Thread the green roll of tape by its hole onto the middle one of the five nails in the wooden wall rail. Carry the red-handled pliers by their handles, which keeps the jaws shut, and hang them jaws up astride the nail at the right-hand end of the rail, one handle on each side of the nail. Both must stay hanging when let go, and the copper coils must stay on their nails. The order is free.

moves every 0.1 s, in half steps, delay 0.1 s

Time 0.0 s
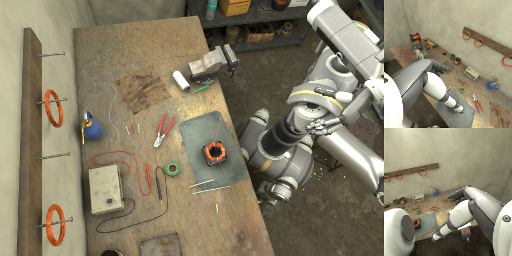C566 R603643436477565427404498528080t513490603i518589604m503590605r489590602l476588586e651678509 L583628320434567535529479593081t513510603i518411604m503411605r489410602l476412586e640648273

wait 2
Li501500500r500509501l500502501
Lm501500500r500536496l502520506
Li502500500m502500500r502553473l505545497
Lr502543457l506551473
Lr502519463l503531461
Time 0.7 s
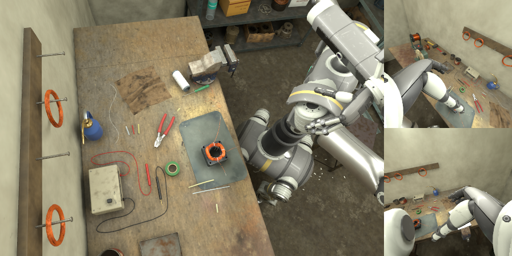C566 R603643436477565427404498528080t513490603i518589604m503590605r489590602l476588586e651678509 L583628320434567536529479593081t513510603i519411604m504411605r489448596l478436591e640648273

Ll502509469
Ll500500489
Li500501501r500500496l501500496
L492510497502502500500t500497501i500506501m500504500
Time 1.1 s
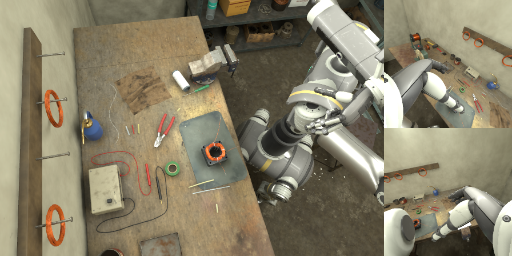C566 R603643436477565427404498528080t513490603i518589604m503590605r489590602l476588586e651678509 L583628320434567535529479593081t513511603i520411604m505411605r491467559l482467552e640648273

L477526492504506500500t500495501i500506501m500505500l500500498
L458548486504510500500i500503500m500505500l500500499
L444564481506514497500t500497501i500498499m500501500e461562466
L436572478508516497500t500489502i500499500m500505501r500499498l500500499e471574471
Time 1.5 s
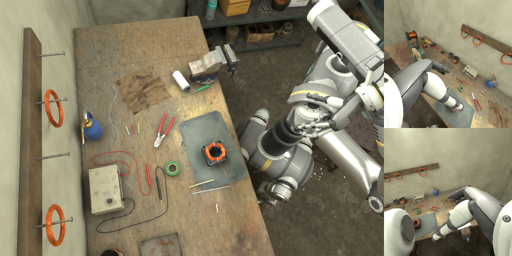C566 R603643436477565427404498528080t513490603i518589604m503590605r489590602l476588586e651678509 L579633318436566540533477592076t513506604i519420607m505415605r491467556l482467550e635654269

L434576478508516499500t500499500i500494498m500501500r500500499e486578477
L434578478508518499500t500501500i500496499e480582480
L432578478508518497500t500492501i500501500m500505500r500500499
L432578480508516497500t501478501i500507501m500511500r500500498l501500498
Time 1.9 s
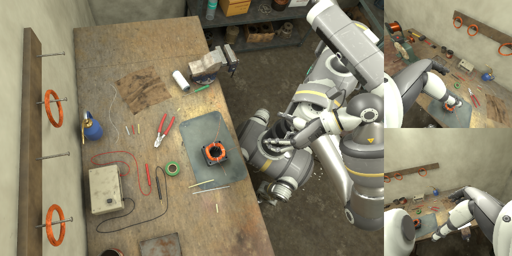C566 R603643436477565427404498528080t513490603i518589604m503590605r489590602l476588586e651678509 L565649314443564552544471585073t513503605i519418607m505417605r492467555l482467550e630671264

L432578482506514499500t501473499i500510501m500513499r500500497
L434578484504512500500t500511498i501491498m500494500r500500501l500500501e496564498
L436580484502510500500t499520498i501490497m500490500e494556503
L435582488500508500500t499509498i501501497m500502500e498540504
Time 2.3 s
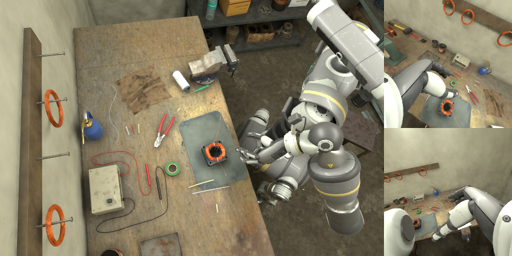C566 R603643436477565427404498528080t513490603i518589604m503590605r489590602l476588586e651678509 L550666311450562561553466578045t513484606i519427608m505427605r492467553l482467548e626687262

L435582492498506498500t500500499i500505499m500505500e502528502
L437582496494504501500t500501499i500500499m500501499e498516502
L440582498492500501500t500508500i500492500m500493500e498508498
L442584499488496501500t500508500m500492500e486496499
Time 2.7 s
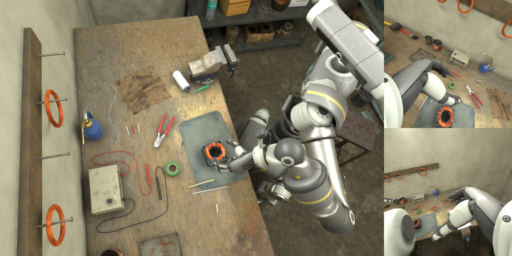C566 R603643436478565427404498528080t513490603i518589604m503590605r489590602l476588586e651678509 L536684309454563563558467575060t513496605i520425606m505425605r492466555l482467550e625694263

L442586505486494501500i500496500m500495500e480494496
L443586511482492504500e466490497
L445586515480490504500e452486499
L445586517478488504500e436484500
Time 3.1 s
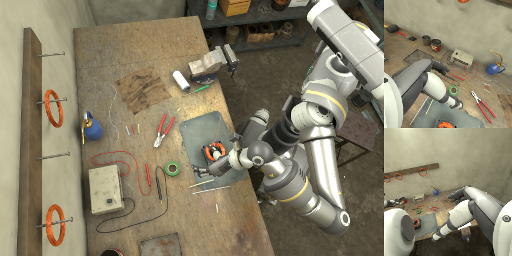C566 R603643436477565427404498528080t513490603i518589604m503590605r489590602l476588586e651678509 L523703310452568555556476579075t513504605i520418606m505417605r492466555l482467550e620693262

L446584519478486504500e420484505
L448582519478486504500e416488508
L452578519480486504500
L461564514482488504500
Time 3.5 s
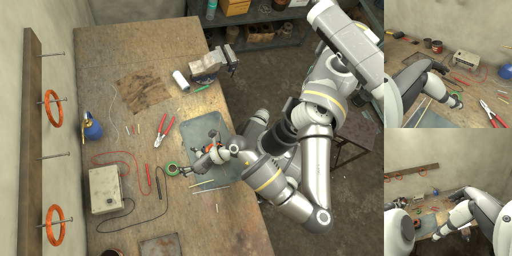C566 R603643436477565427404498528080t513490603i518589604m503590605r489590602l476588586e651678509 L512722314446574539549490587075t513504605i520418606m505417605r492466555l482467550e604690263

L473546511488492503500
L484524505494496501500
L494508501
L500502500498500500500
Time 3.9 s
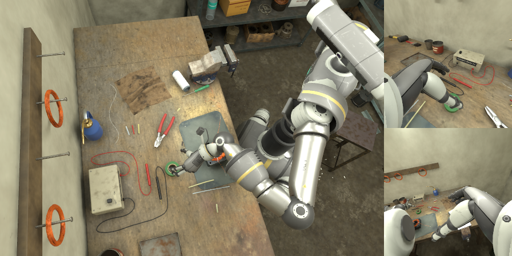C566 R603643436477565427404498528080t513490603i518589604m503590605r489590602l476588586e651678509 L505732316442576528543499590075t513504605i520418606m505417605r492466555l482467550e592688266

hold
hold
hold
R498506502 L500506500
R494522505500500498500e486522505 L498522500500500498500e492490505
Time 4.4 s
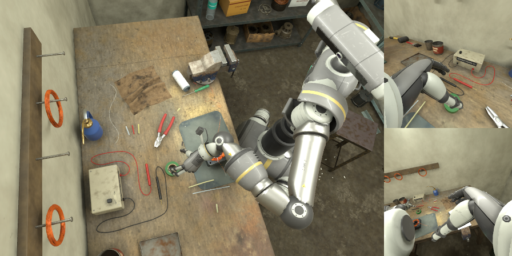C566 R603643436477565427404498528080t513490603i518589604m503590605r489590602l476588586e651678509 L505733316442577528543500590075t513504605i520418606m505417605r492466555l482467550e591688266

R492538505e473538511 L498540502e487488509
R488552505498500498500e469548513 L496554504e485494513
R492552505e473546515 L496552502500500498500e487500513
R500544500e473540517 L500546498e491504515
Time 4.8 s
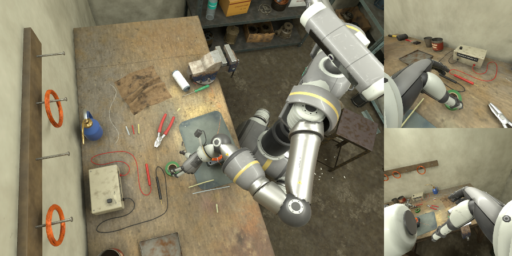C566 R601651437478564427404499528080t513490603i518589604m503590605r489590602l476588586e647686511 L504741316443577527543500590075t513504605i520418606m505417605r492466555l482467550e589686268

R502540500500500500500e469532515 L502540500500500500500e495506514
R500540500e467530515 L500540500e498504516
R504540498e465526515 L500540500e498504518
R508532495e463518515 L502532498500500502500e504500520
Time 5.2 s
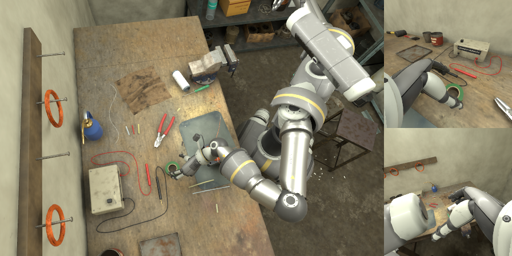C566 R601661437478564426404500528080t513490603i518589604m503590605r489590602l476588586e641694514 L504751316444578527543500590075t513504605i520418606m505417605r492466555l482467550e587687271

R511518493502500502500e463504512 L502516498502500504500e512496519
R511504493502498504500 L502502498e511492511
hold
L504498498
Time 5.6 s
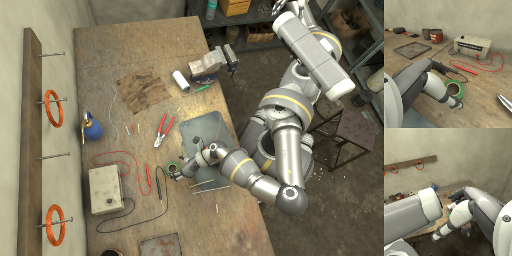C566 R603665436478565427404498528080t513490603i518589604m503590605r489590602l476588586e634695517 L504755316442577528543500590075t513504605i520418606m505417605r492466555l482467550e589686275

hold
hold
L490518503500498500500
L486532501
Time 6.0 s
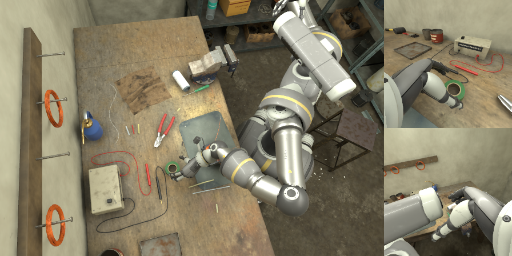C566 R603665436478565427404498527080t513490603i518589604m503590605r489590602l476588586e634695517 L505754316442577528543500590075t513504605i520418606m505417605r492466555l482467550e589686275

L484540503
L488536505
L492530505
L494526501
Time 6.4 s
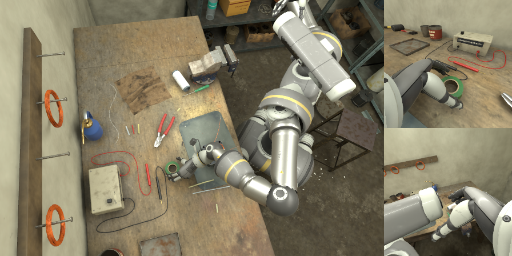C566 R603665436478565427404498527080t513490603i518589604m503590605r489590602l476588586e634695517 L502762317442577527542500591075t513504605i520418606m505417605r492466555l482467550e583690275

L496518500500498500500
hold
hold
hold
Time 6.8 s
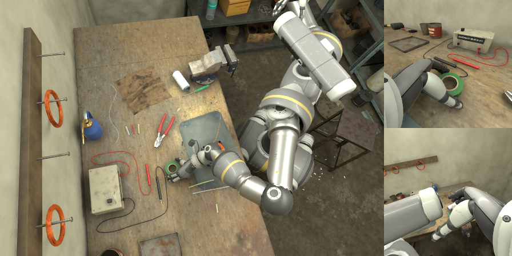C566 R603665436478565427404498527080t513490603i518589604m503590605r489590602l476588586e634695517 L501765317441576527542500591075t513504605i520418606m506417605r492466555l482467550e580692275

Lt500499500m499502501
Lt500495500i500504500m499506501
Lt500492500i500507500m499509501
Lt500490500i500510500m499512500
Lt500490500i500510500m499512500
Lt500490500i500510500m499511500
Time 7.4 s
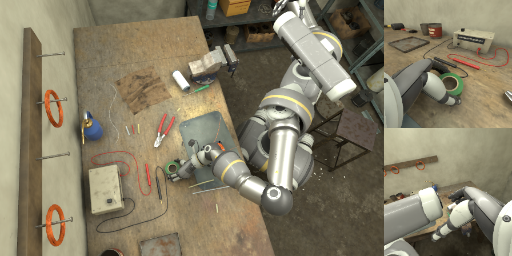C566 R603665436478565427404498527080t513490603i518589604m503590605r489590602l476588586e634695517 L501765317441576526542501591059t513496605i520426606m506424605r492466555l482467550e580692275

Lt500497500i500499500m499501500
Lt501487500i499503500m499505500r500500498l501500499
Lt501478498i499507500m499509499l501500498
Lt501477497i499510499m499511498r500500497
Lt501478497i499512499m499513498l501500498
Lt501478497r500500498l501500498
Lr500500498
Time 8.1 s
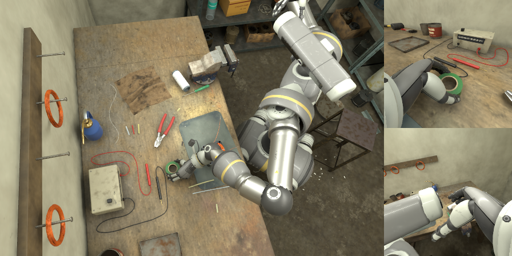C566 R603665436478565427404498527080t513490603i518589604m503590605r489590602l476588586e634695517 L501765317441577527542500591055t513493605i520427605m506425605r492467552l483467547e580692276

Lr500500498l500500498
hold
L502498502r500500498l500500498
L500476502
L498450500500500500500
L490422497497502506500
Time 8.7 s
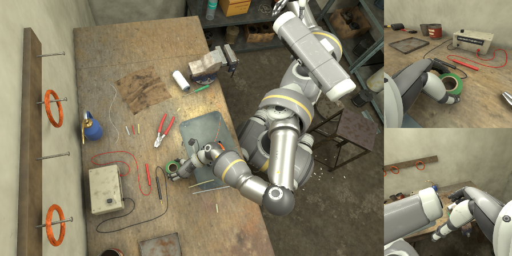C566 R603665436478565427404498527080t513490603i518589604m503590605r489590602l476588586e634695517 L501762317442577527542500591055t513493605i520427605m506425605r492467549l482467544e581691275

L479406494491504513500
L463404493486504519500r500499499l500499499
L451410491480506526500
L445414489479506532500
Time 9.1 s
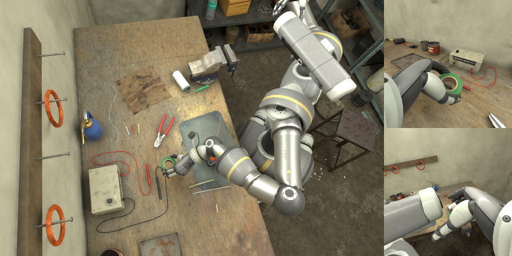C566 R603665436478565427404498527080t513490603i518589604m503590605r489590602l476588586e634695517 L495742316434572523544512589055t513493605i520427605m506425605r492466548l482467544e586687275

L445414489479506532500
L445414489479506532500r500499499l500499500
L445414489479506532500
L443414489479506532500
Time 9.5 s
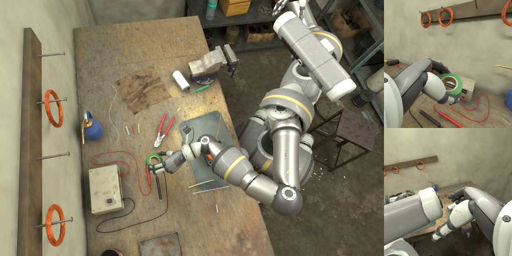C566 R603665436478565427404498527080t513490603i518589604m503590605r489590602l476588586e634695517 L482723313420557515542536583055t513493605i520427605m506425605r492465548l482466543e585688275

L443416489479506532500
L445416487477506532500r499499500
L445416487479506532500
L447420489481506530500
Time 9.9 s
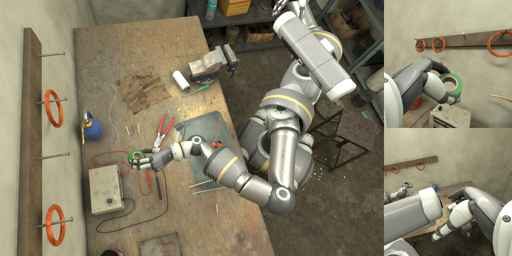C566 R603665436478565427404498527080t513490603i518589604m503590605r489590602l476588586e634695517 L470704310409539511534559573055t513493605i520427605m506425605r492465547l482465543e581690276

L451426491481506528500
L463444491484506522500
L475462494489504515500
L488480497
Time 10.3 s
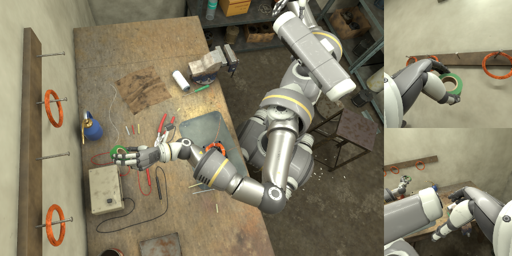C566 R603665436478565427404498527080t513490603i518589604m503590605r489590602l476588586e634695517 L460689308404524511526573564055t513493605i520427605m506425605r491464547l482465543e575693277

hold
L500498500500500502500
hold
hold
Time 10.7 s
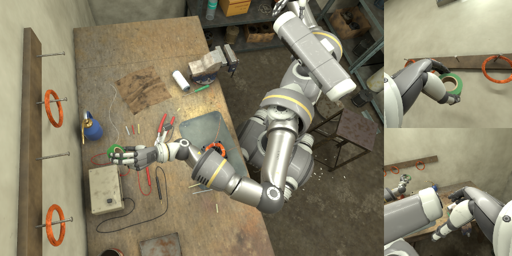C566 R603665436478565427404498527080t513490603i518589604m503590605r489590602l476588586e634695517 L459687308403522511524574563055t513493605i520427605m506425605r491464547l482465543e574694277

L490480497497500508500
L479458490494502517500
L468436485490502525500
L464420481487502531500
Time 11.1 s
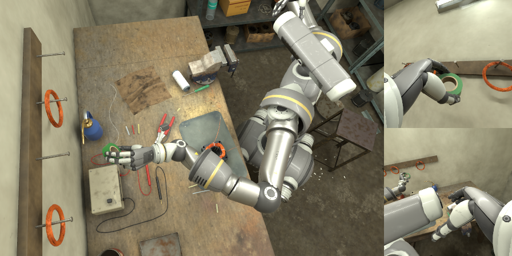C566 R603665436478565427404498527080t513490603i518589604m503590605r489590602l476588586e634695517 L456681306402514512518578560055t513493605i520427605m506425605r491464547l482465543e572695278

L458414480485504534500
L456416478485504534500
L450438481488502525500
L446462483493500515500
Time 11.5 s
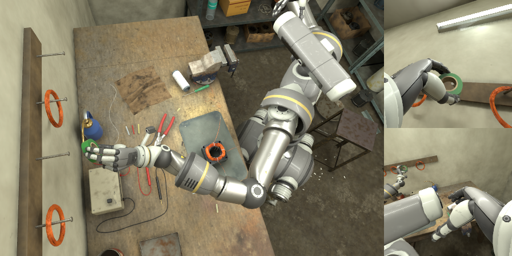C566 R603665436478565427404498527080t513490603i518589604m503590605r489590602l476588586e634695517 L446662302401491514500586551055t513493605i520427605m506425605r491464547l482465543e563700281

L446482485497500508500
L451494487
L455502488
L457506492
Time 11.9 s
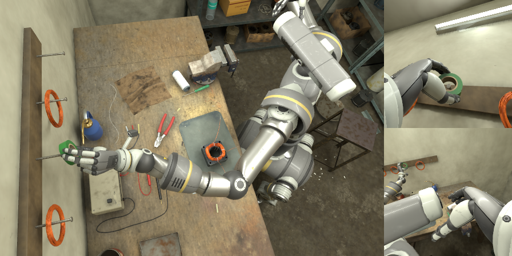C566 R603665436478565427404498527080t513490603i518589604m503590605r489590602l476588586e634695517 L435659299402487514495587549055t513493605i520427605m506425605r491464547l482465543e551706289

L469512495
L482518496
L492512497
hold
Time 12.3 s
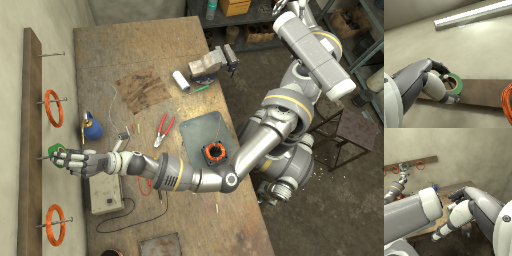C566 R603665436478565427404498527080t513490603i518589604m503590605r489590602l476588586e634695517 L429661298402487514495587549055t513493605i520427605m506425605r491464547l482465543e545709294

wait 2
Lt500483498i500509500m499510499
Lt500494500i500503500m500503500
Lt500501500i500499500m500499500
hold
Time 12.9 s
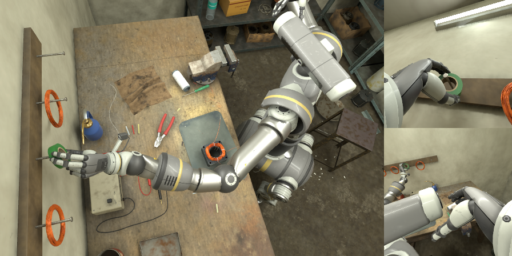C566 R603665436478565427404498527080t513490603i518589604m503590605r489590602l476588586e634695517 L429662298402487514495587549056t512494605i520427605m506424605r491464547l482465543e545709295

Li500499500m500499500
Lt501500500i500499500m500499500
Lt500502500i500497500m500497500
Lt500508500i500494500m500494500r500500501l500500501
Lt500509500i500493500m500493500r501503503
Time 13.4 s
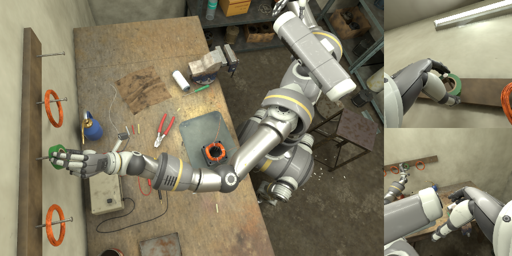C566 R603665436478565427404498527080t513490603i518589604m503590605r489590602l476588586e634695517 L429662298402487514495587549062t513497605i520424605m506421605r491464547l482465543e545709295

Lm500496500r500501505l500502504
Lt500502500i500497500m500499500r500501503l500501503
Li500499500r500500502
Lr500500502l501500501
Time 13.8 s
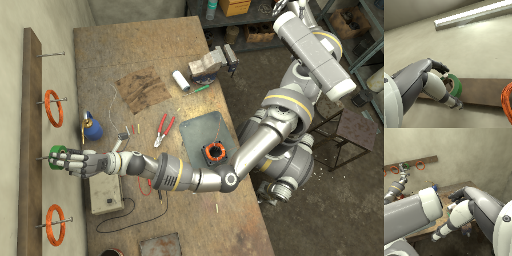C566 R603665436478565427404498527080t513490603i518589604m503590605r489590602l476588586e634695517 L429662298402487514495587549076t513504605i520417605m506416605r492466552l482467547e545709295

Ll501500501
Lr500500502l500500501
Lr500500502l500500501
Ll500500501
L504500500l500500501
L524502504l500500501
L547502510
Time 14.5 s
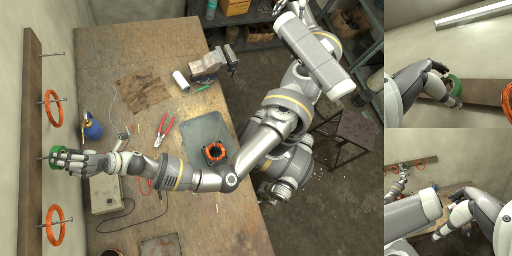C566 R603665436478565427404498527080t513490603i518589604m503590605r489590602l476588586e634695517 L430662298402487514495587549076t512504605i520417605m506416605r492466555l482467549e545709294

L570504518500500498500
L579514527495500492500
L568532542488498483500
R500500500 L551548553484496475500
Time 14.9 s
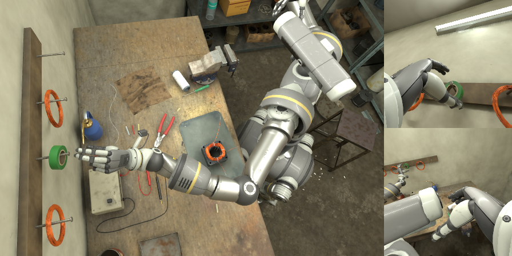C566 R603665436478565427404498527080t513490603i518589604m503590605r489590602l476588586e634695517 L445664302401491514498588547076t512504605i520417605m506416605r492466555l482467549e558703284

L538556559479496470500
L532556559479496468500
L530556557479498470500
L528558558477498470500e516486495
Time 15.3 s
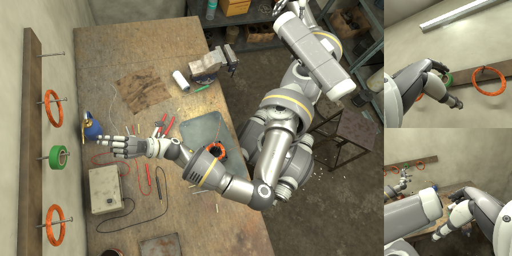C566 R603665436478565427404498527080t513490603i518589604m503590605r489590602l476588586e634695517 L453677315402515510517593534076t512504605i520417605m506416605r492466555l482467549e568696280

L526556558477496468500e508490497
L527554556479498468500
L529554554479500468500
L529554552479500468500
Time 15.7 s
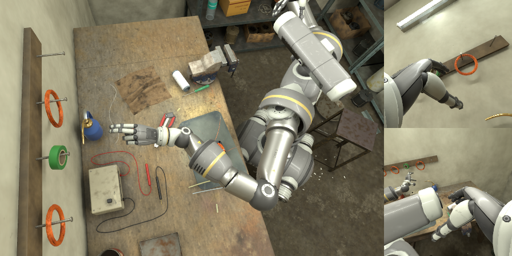C566 R603665436478565427404498527080t513490603i518589604m503590605r489590602l476588586e634695517 L459690327408538504538590519075t512504605i520417605m506416605r492466555l482467549e570693279

L527554550479500468500
L527554548479502468500
L528552546479504468500
L530550543481504468500
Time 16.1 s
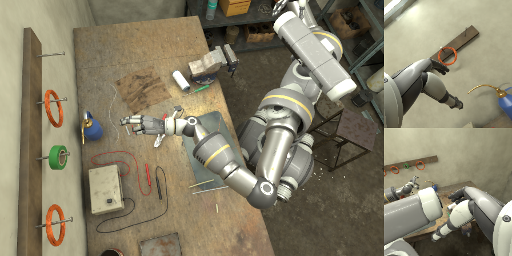C566 R603665436478565427404498527080t513490603i518589604m503590605r489590602l476588586e634695517 L466702337420559497559581505075t512504605i520417605m506416605r492466555l482467549e568691280

L530548541481506468500
L528548540481506468500
L528548538481506468500
L529548535483508465500
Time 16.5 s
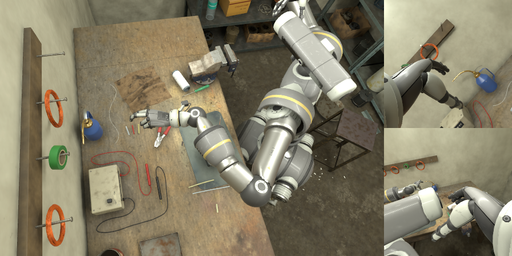C566 R603665436478565427404498527080t513490603i518589604m503590605r489590602l476588586e634695517 L473714346436576490577564492075t512504605i520417605m506416605r492466555l482467549e564693282

L529546533483508465500
L529544533483508467500
L529544533483508467500
L527546532483510467500
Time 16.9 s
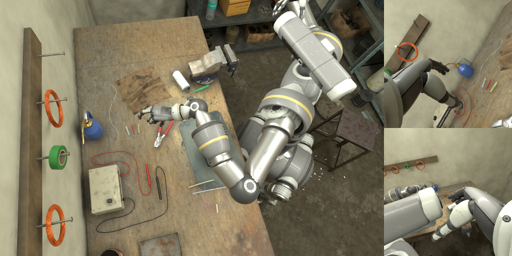C566 R603665436478565427404498527080t513490603i518589604m503590605r489590602l476588586e634695517 L480724353456588483589541480075t512504605i520417605m506416605r492466555l482467549e558699285

L527550532483510467500
L527552532483508467500
L527560532485508469500
L525570528485506473500
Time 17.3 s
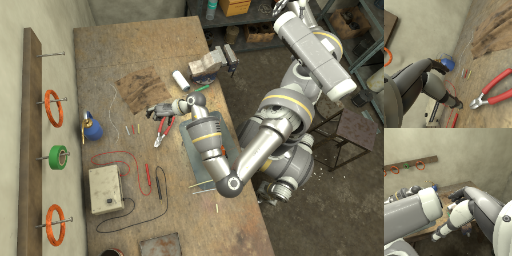C566 R603665436478565427404498527080t513490603i518589604m503590605r489590602l476588586e634695517 L487735360477594473594515470075t512504605i520417605m506416605r492466555l482467549e549712291

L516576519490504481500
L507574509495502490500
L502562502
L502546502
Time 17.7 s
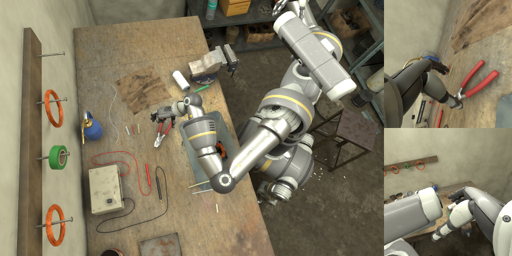C566 R603665436478565427404498527080t513490603i518589604m503590605r489590602l476588586e634695517 L490751363487594468594502467075t512504605i520417605m506416605r492466555l482467549e545721296

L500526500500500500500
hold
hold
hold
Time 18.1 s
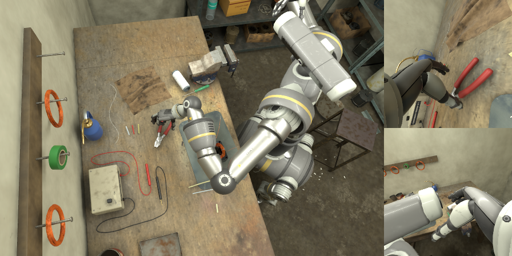C566 R603665436478565427404498527080t513490603i518589604m503590605r489590602l476588586e634695517 L490756363487594468594502467075t512504605i520417605m506416605r492466555l482467549e546722295

hold
hold
L505502493500492500500t500497500i500503500m499504500l501501501
L513506485502484500500i500501500m499502500
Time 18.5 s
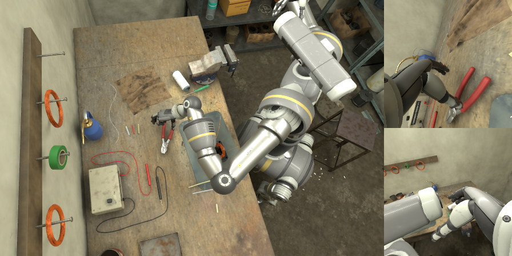C566 R603665436478565427404498527080t513490603i518589604m503590605r489590602l476588586e634695517 L490756363487594468595502467075t512504605i520417605m506417605r492466555l482467549e546722295

L516510478502480500500t500490501i500505501m500505500r500500499l501500499
L516514476500478500500t500499500i500502500m500502500r500500501l500499500
L510524483500484500500t500496500i500502500m500503500r500500501
L505532491t500489500i500506500m500506500r500500498l500500499
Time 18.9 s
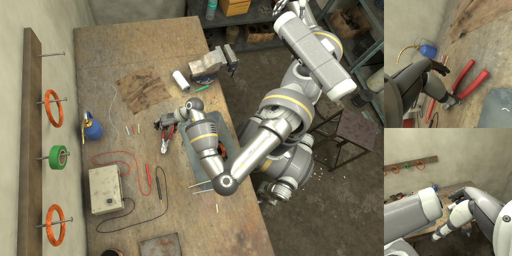C566 R603665436478565427404498527080t513490603i518589604m503590605r489590602l476588586e634695517 L493758359492594467598502482065t513498605i520422606m505421605r492466555l482467550e547721294

L502532496500498500500t500501500i500499500m500501500r500500499l500501500
L500528500t500505499m500498500r500500501
L500518502t500508499r500500501l500500501
L500506500
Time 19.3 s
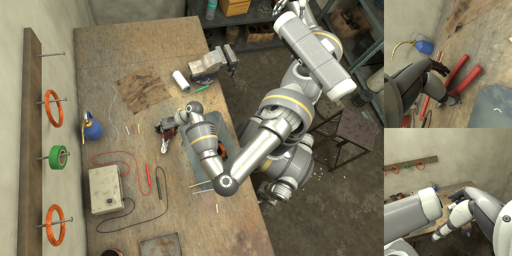C566 R603665436478565427404498527080t513490603i518589604m503590605r489590602l476588586e634695517 L494765358493594467599502484064t513498605i520421606m505422605r492466555l482468550e548722294

hold
hold
L500502500
Lt500498500m500502500
Lt500495500i500503500m500505500
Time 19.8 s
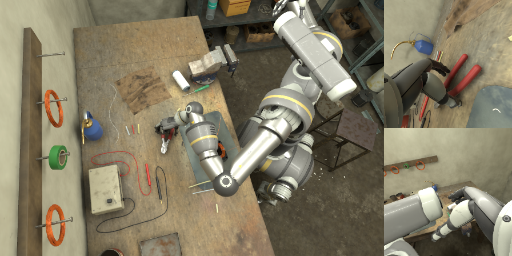C566 R603665436478565427404498527080t513490603i518589604m503590605r489590602l476588586e634695517 L494765358493594467599502484067t513500604i520421606m505421605r492466555l482467550e548722294

Lt500495500m500505500
Lt500495500i500503500m500505500
Lt500495500i500503500m500505500
Lt500495500i500503500m500505500
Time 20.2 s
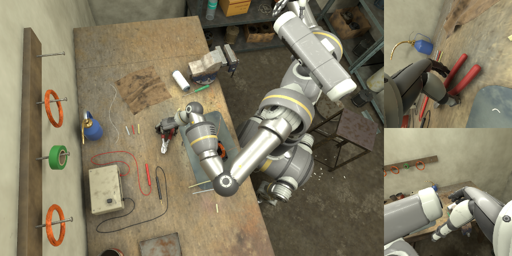C566 R603665436478565427404498527080t513490603i518589604m503590605r489590602l476588586e634695517 L494765358493594467599502484058t513495604i520424606m505426605r492466555l482467550e548722294

Lt500495500i500503500m500505500
Lt500496500i500503500m500505500
Lt500501500i500503500m500505500
Lt500501500i500503500m501500500
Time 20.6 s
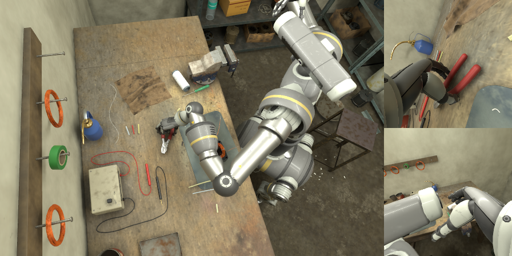C566 R603665436478565427404498527080t513490603i518589604m503590605r489590602l476588586e634695517 L494765358493594467599502484049t513491604i520428606m505432605r492466555l482467550e548722294

Li500504500
Lm500499500
Lt500499500i500499500m499501500
Lt501484498i500506499m499508498r500500499l500500499
Lt502469493i499514498m499516496r500500497l501500498
Lt504460487i499520496m500520493
Ll501500498
Lt504460486i498522496m500522493r500500498l500500498
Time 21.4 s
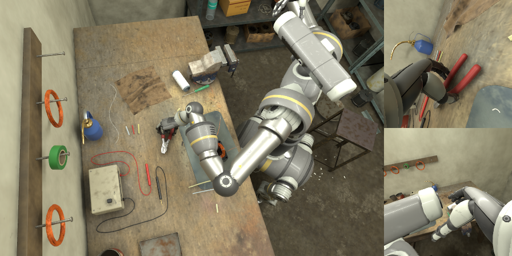C566 R603665436478565427404498527080t513490603i518589604m503590605r489590602l476588586e634695517 L494765358493594467599502484044t512489604i520431605m505434605r492466553l483467548e548722294

Lr500500498
Lr500500498l500500498
hold
L500498500r500500498l501499498
L500478500
L498452502
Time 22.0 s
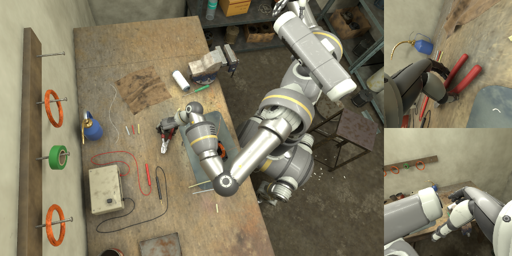C566 R603665436478565427404498527080t513490603i518589604m503590605r489590602l476588586e634695517 L494765358493594467599502484043t512489604i520432605m506435605r492466550l483466545e548722294

L492424505494504505500m498521493r500499498l500500499
L483410508489510509500
L473414513481514516500
L465424517478516520500
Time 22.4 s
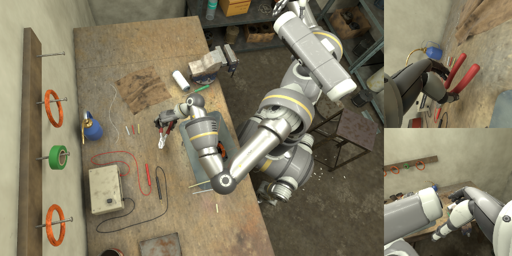C566 R603665436478565427404498527080t513490603i518589604m503590605r489590602l476588586e634695517 L491748359486592462597506478043t512489604i519432605m504435605r492466548l482466544e546721295

L464434519476518520500e473510531
L463438517476518520500e475500529
L463438517476520520500
L463438517476520520500
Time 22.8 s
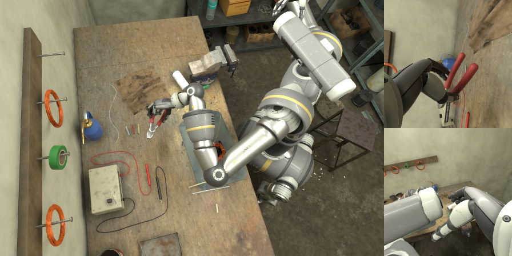C566 R603665436478565427404498527080t513490603i518589604m503590605r489590602l476588586e634695517 L482734362468580450592515464043t513488604i519432606m504436605r492466548l482466544e540723302

L463438517476518522500
L463440517476518522500
L463440517476520520500
L461438516476520520500
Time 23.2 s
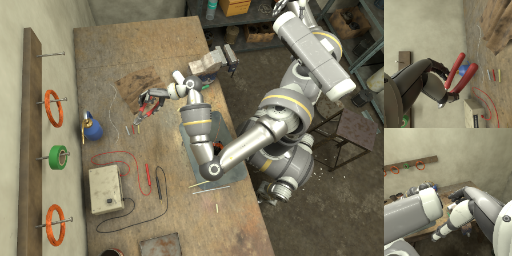C566 R603665436478565427404498527080t513490603i518589604m503590605r489590602l476588586e634695517 L474720366448564443583520448043t513488604i519432606m504436605r492466548l482466544e536723307

L461438516476518522500
L461438516476518522500
L461438518476518522500
L461436518476518522500
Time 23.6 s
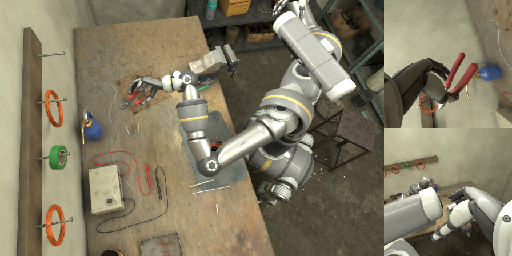C566 R603665436478565427404498527080t513490603i518589604m503590605r489590602l476588586e634695517 L464706369432543441571521433043t513489604i519432606m504436605r492466548l482466544e534721311

L461436516474518523500
L461436516474518521500
L461436516476518520500
L459436516476516522500e493480509
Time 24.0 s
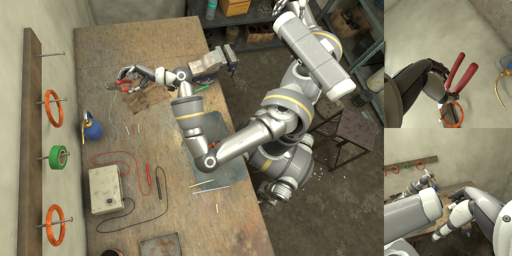C566 R603665436478565427404498527080t513490603i518589604m503590605r489590602l476588586e634695517 L455691373419521445558517421043t513488604i519432606m504436605r492466548l482466544e531719314

L457434516476516522500
L459432516476518522500
L459434516476518522500
L457436516474516523500
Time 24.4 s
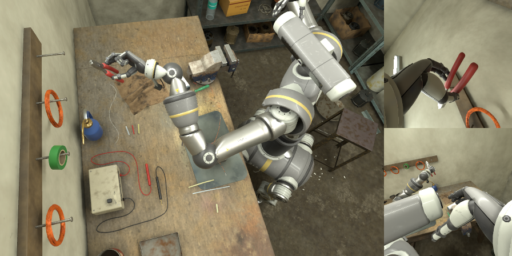C566 R603665436478565427404498527080t513490603i518589604m503590605r489590602l476588586e634695517 L446676377411497454545511412043t513488604i519432606m504436605r492466548l482466544e529715316

L459438514476516520500
L465442513478516520500
L473454509483512516500
L480470506489508509500
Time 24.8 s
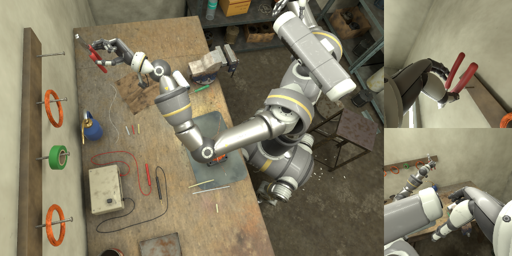C566 R603665436478565427404498527080t513490603i518589604m503590605r489590602l476588586e634695517 L437663380409477467534501406043t513488604i519432606m504436605r492466548l482466544e527710320

L490484503494504505500
hold
hold
Lt502460485m501519493r499499499l500499499
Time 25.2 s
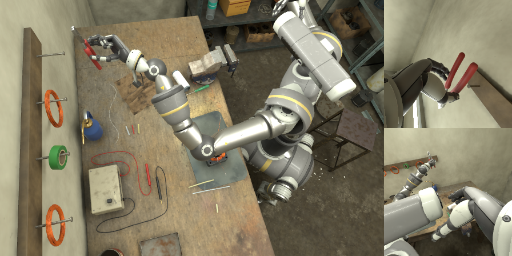C566 R603665436478565427404498527080t513490603i518589604m503590605r489590602l476588586e634695517 L435660381409473470532498405043t513488604i519432606m504436605r492466548l482466544e527708322

L498498500
L477492494498498504500
L455486488495496509500
L438484484493494509500
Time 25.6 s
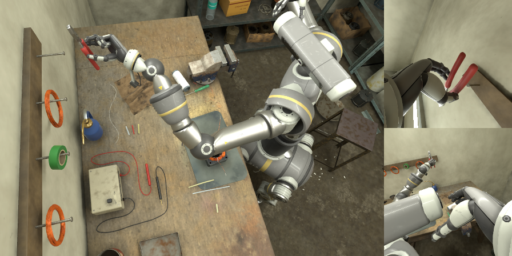C566 R603665436478565427404498527080t513490603i518589604m503590605r489590602l476588586e634695517 L432659380410471469533498406042t511488604i520432606m506435605r491465547l482465543e526708323

L434484484493494509500
L440488486
L447496487
L453504488t505461486m499521492r500499500
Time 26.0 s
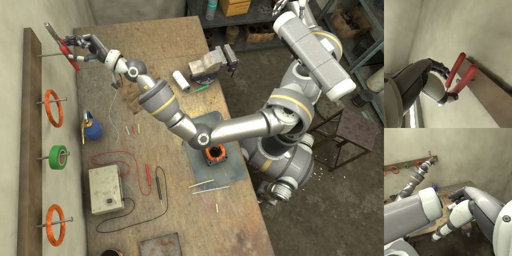C566 R603665436478565427404498527080t513490603i518589604m503590605r489590602l476588586e634695517 L418656377412465468536496407042t511488604i521432606m506435605r491465547l482465543e523705330

L459512492
L473526494
L486540497
L496544498
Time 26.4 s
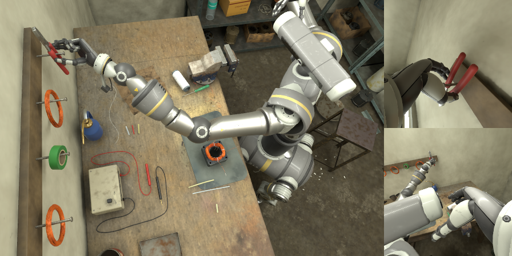C566 R603665436478565427404498527080t513490603i518589604m503590605r489590602l476588586e634695517 L411660375412465468536496407042t512488604i521432606m506435605r491464547l482465543e522703336

L502538500
L504530500t506461486
L504520500
L502510500
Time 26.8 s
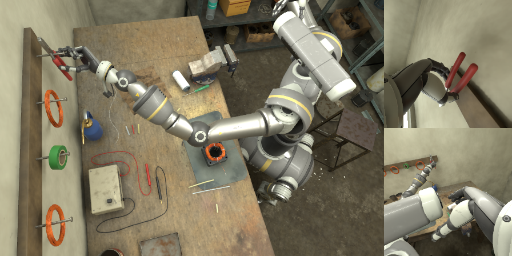C566 R603665436478565427404498527080t513490603i518589604m503590605r489590602l476588586e634695517 L411668375412465468536496407043t513488604i521432606m506435605r491464547l482465543e522709335

hold
hold
hold
Lt501478496i499511499m499510498
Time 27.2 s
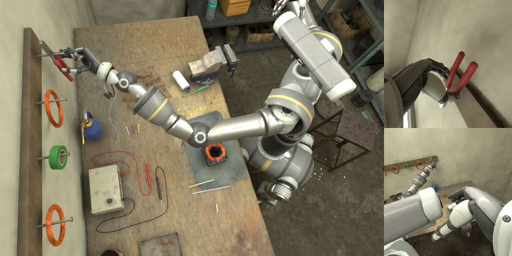C566 R603665436478565427404498527080t513490603i518589604m503590605r489590602l476588586e634695517 L411669375412465468536496407043t515488604i520432606m506435605r491464547l482465543e522710334

Lt499500500i500501500m500501500
Lt500501500i500499500m500499500
hold
Lt500499500i500499500m500498500
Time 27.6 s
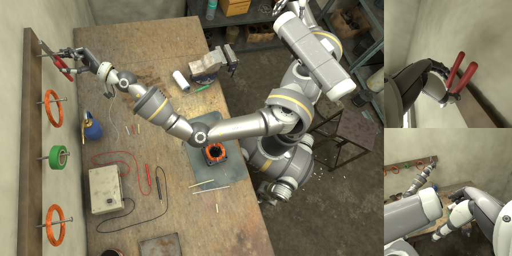C566 R603665436478565427404498527080t513490603i518589604m503590605r489590602l476588586e634695517 L411669375412465468536496407047t515491605i521430606m506434605r491464547l482465543e522710334

Lt499500500
Lt500504500i500495500m500495500
Lt499508500i499493500m500492500r500502502l500502502
Lt499508500i499490500m499490500r500502505l500501504
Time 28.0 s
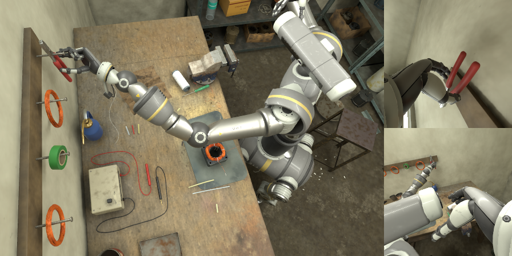C566 R603665436478565427404498527080t513490603i518589604m503590605r489590602l476588586e634695517 L411669375412465468536496407052t515493605i521427606m506431605r491464547l482465543e522710334

Lt498508500i499490500m499490500r500501504l500501503
Lt499506500i500492500m499492500
Li500497500r500500502l500500503
L510502503t500503500i500498500m500496500
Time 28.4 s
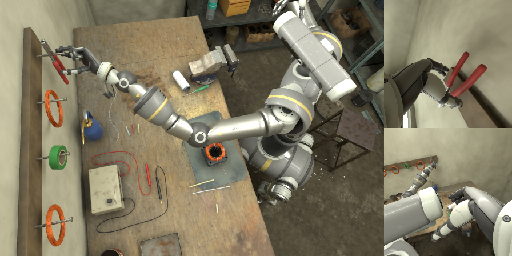C566 R603665436478565427404498527080t513490603i518589604m503590605r489590602l476588586e634695517 L411669375412465468536496407073t513502605i520415606m505419606r491466551l482467546e522710334

L529502507t500503500r500500502
L549504511i500499500r500500502l501500501
L568506518i500500499l501500501
L578510519i500501500r500500502
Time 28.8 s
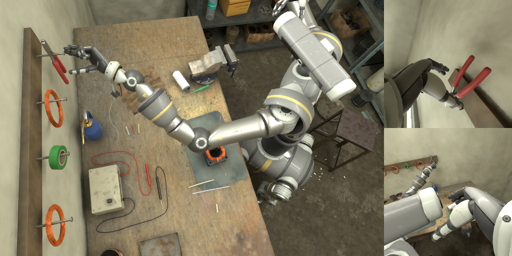C566 R603665436478565427404498527080t513490603i518589604m503590605r489590602l476588586e634695517 L419670377412465468536496407078t513506605i520414606m505416606r492466554l482467549e524714331

L580514519
L568514516e515514466
L547510512
L527506508
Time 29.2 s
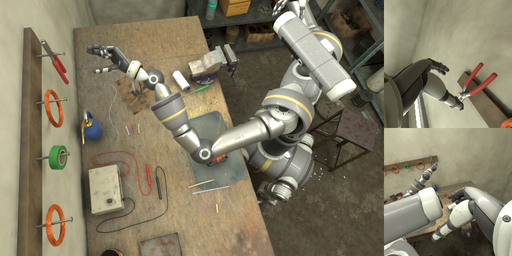C566 R603665436478565427404498527080t513490603i518589604m503590605r489590602l476588586e634695517 L435672381412465468536496407078t513506605i520415606m505416606r492466555l482467550e527719322

L510504503
hold
hold
hold
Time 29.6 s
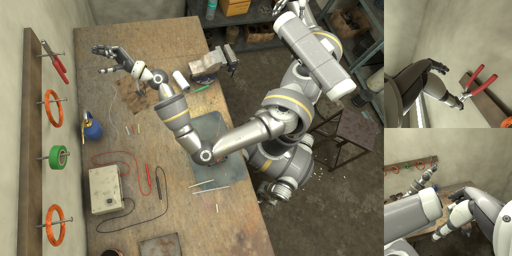C566 R603665436478565427404498527080t513490603i518589604m503590605r489590602l476588586e634695517 L437673382412465468536496407078t513506605i520416606m505416606r492466555l482467550e528720320

hold
hold
hold
hold
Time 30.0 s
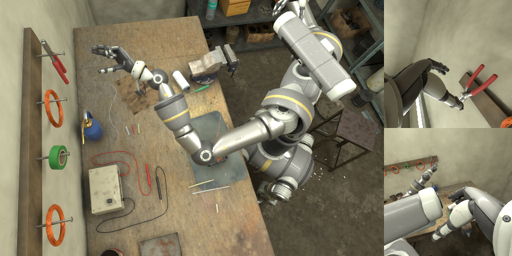C566 R603665436478565427404498527080t513490603i518589604m503590605r489590602l476588586e634695517 L437673382412465468536496407078t513506605i520416606m505416606r492466555l482467550e528720320

hold
hold
hold
hold
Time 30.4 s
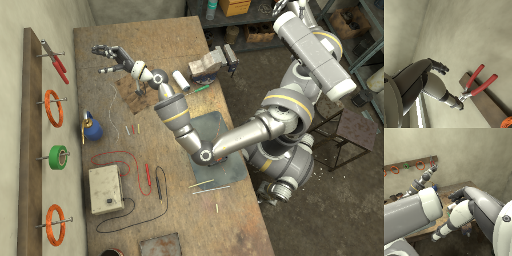C566 R603665436478565427404498527080t513490603i518589604m503590605r489590602l476588586e634695517 L437673382412465468536496407078t513506605i520416606m505416606r492466555l482467550e528720320

done
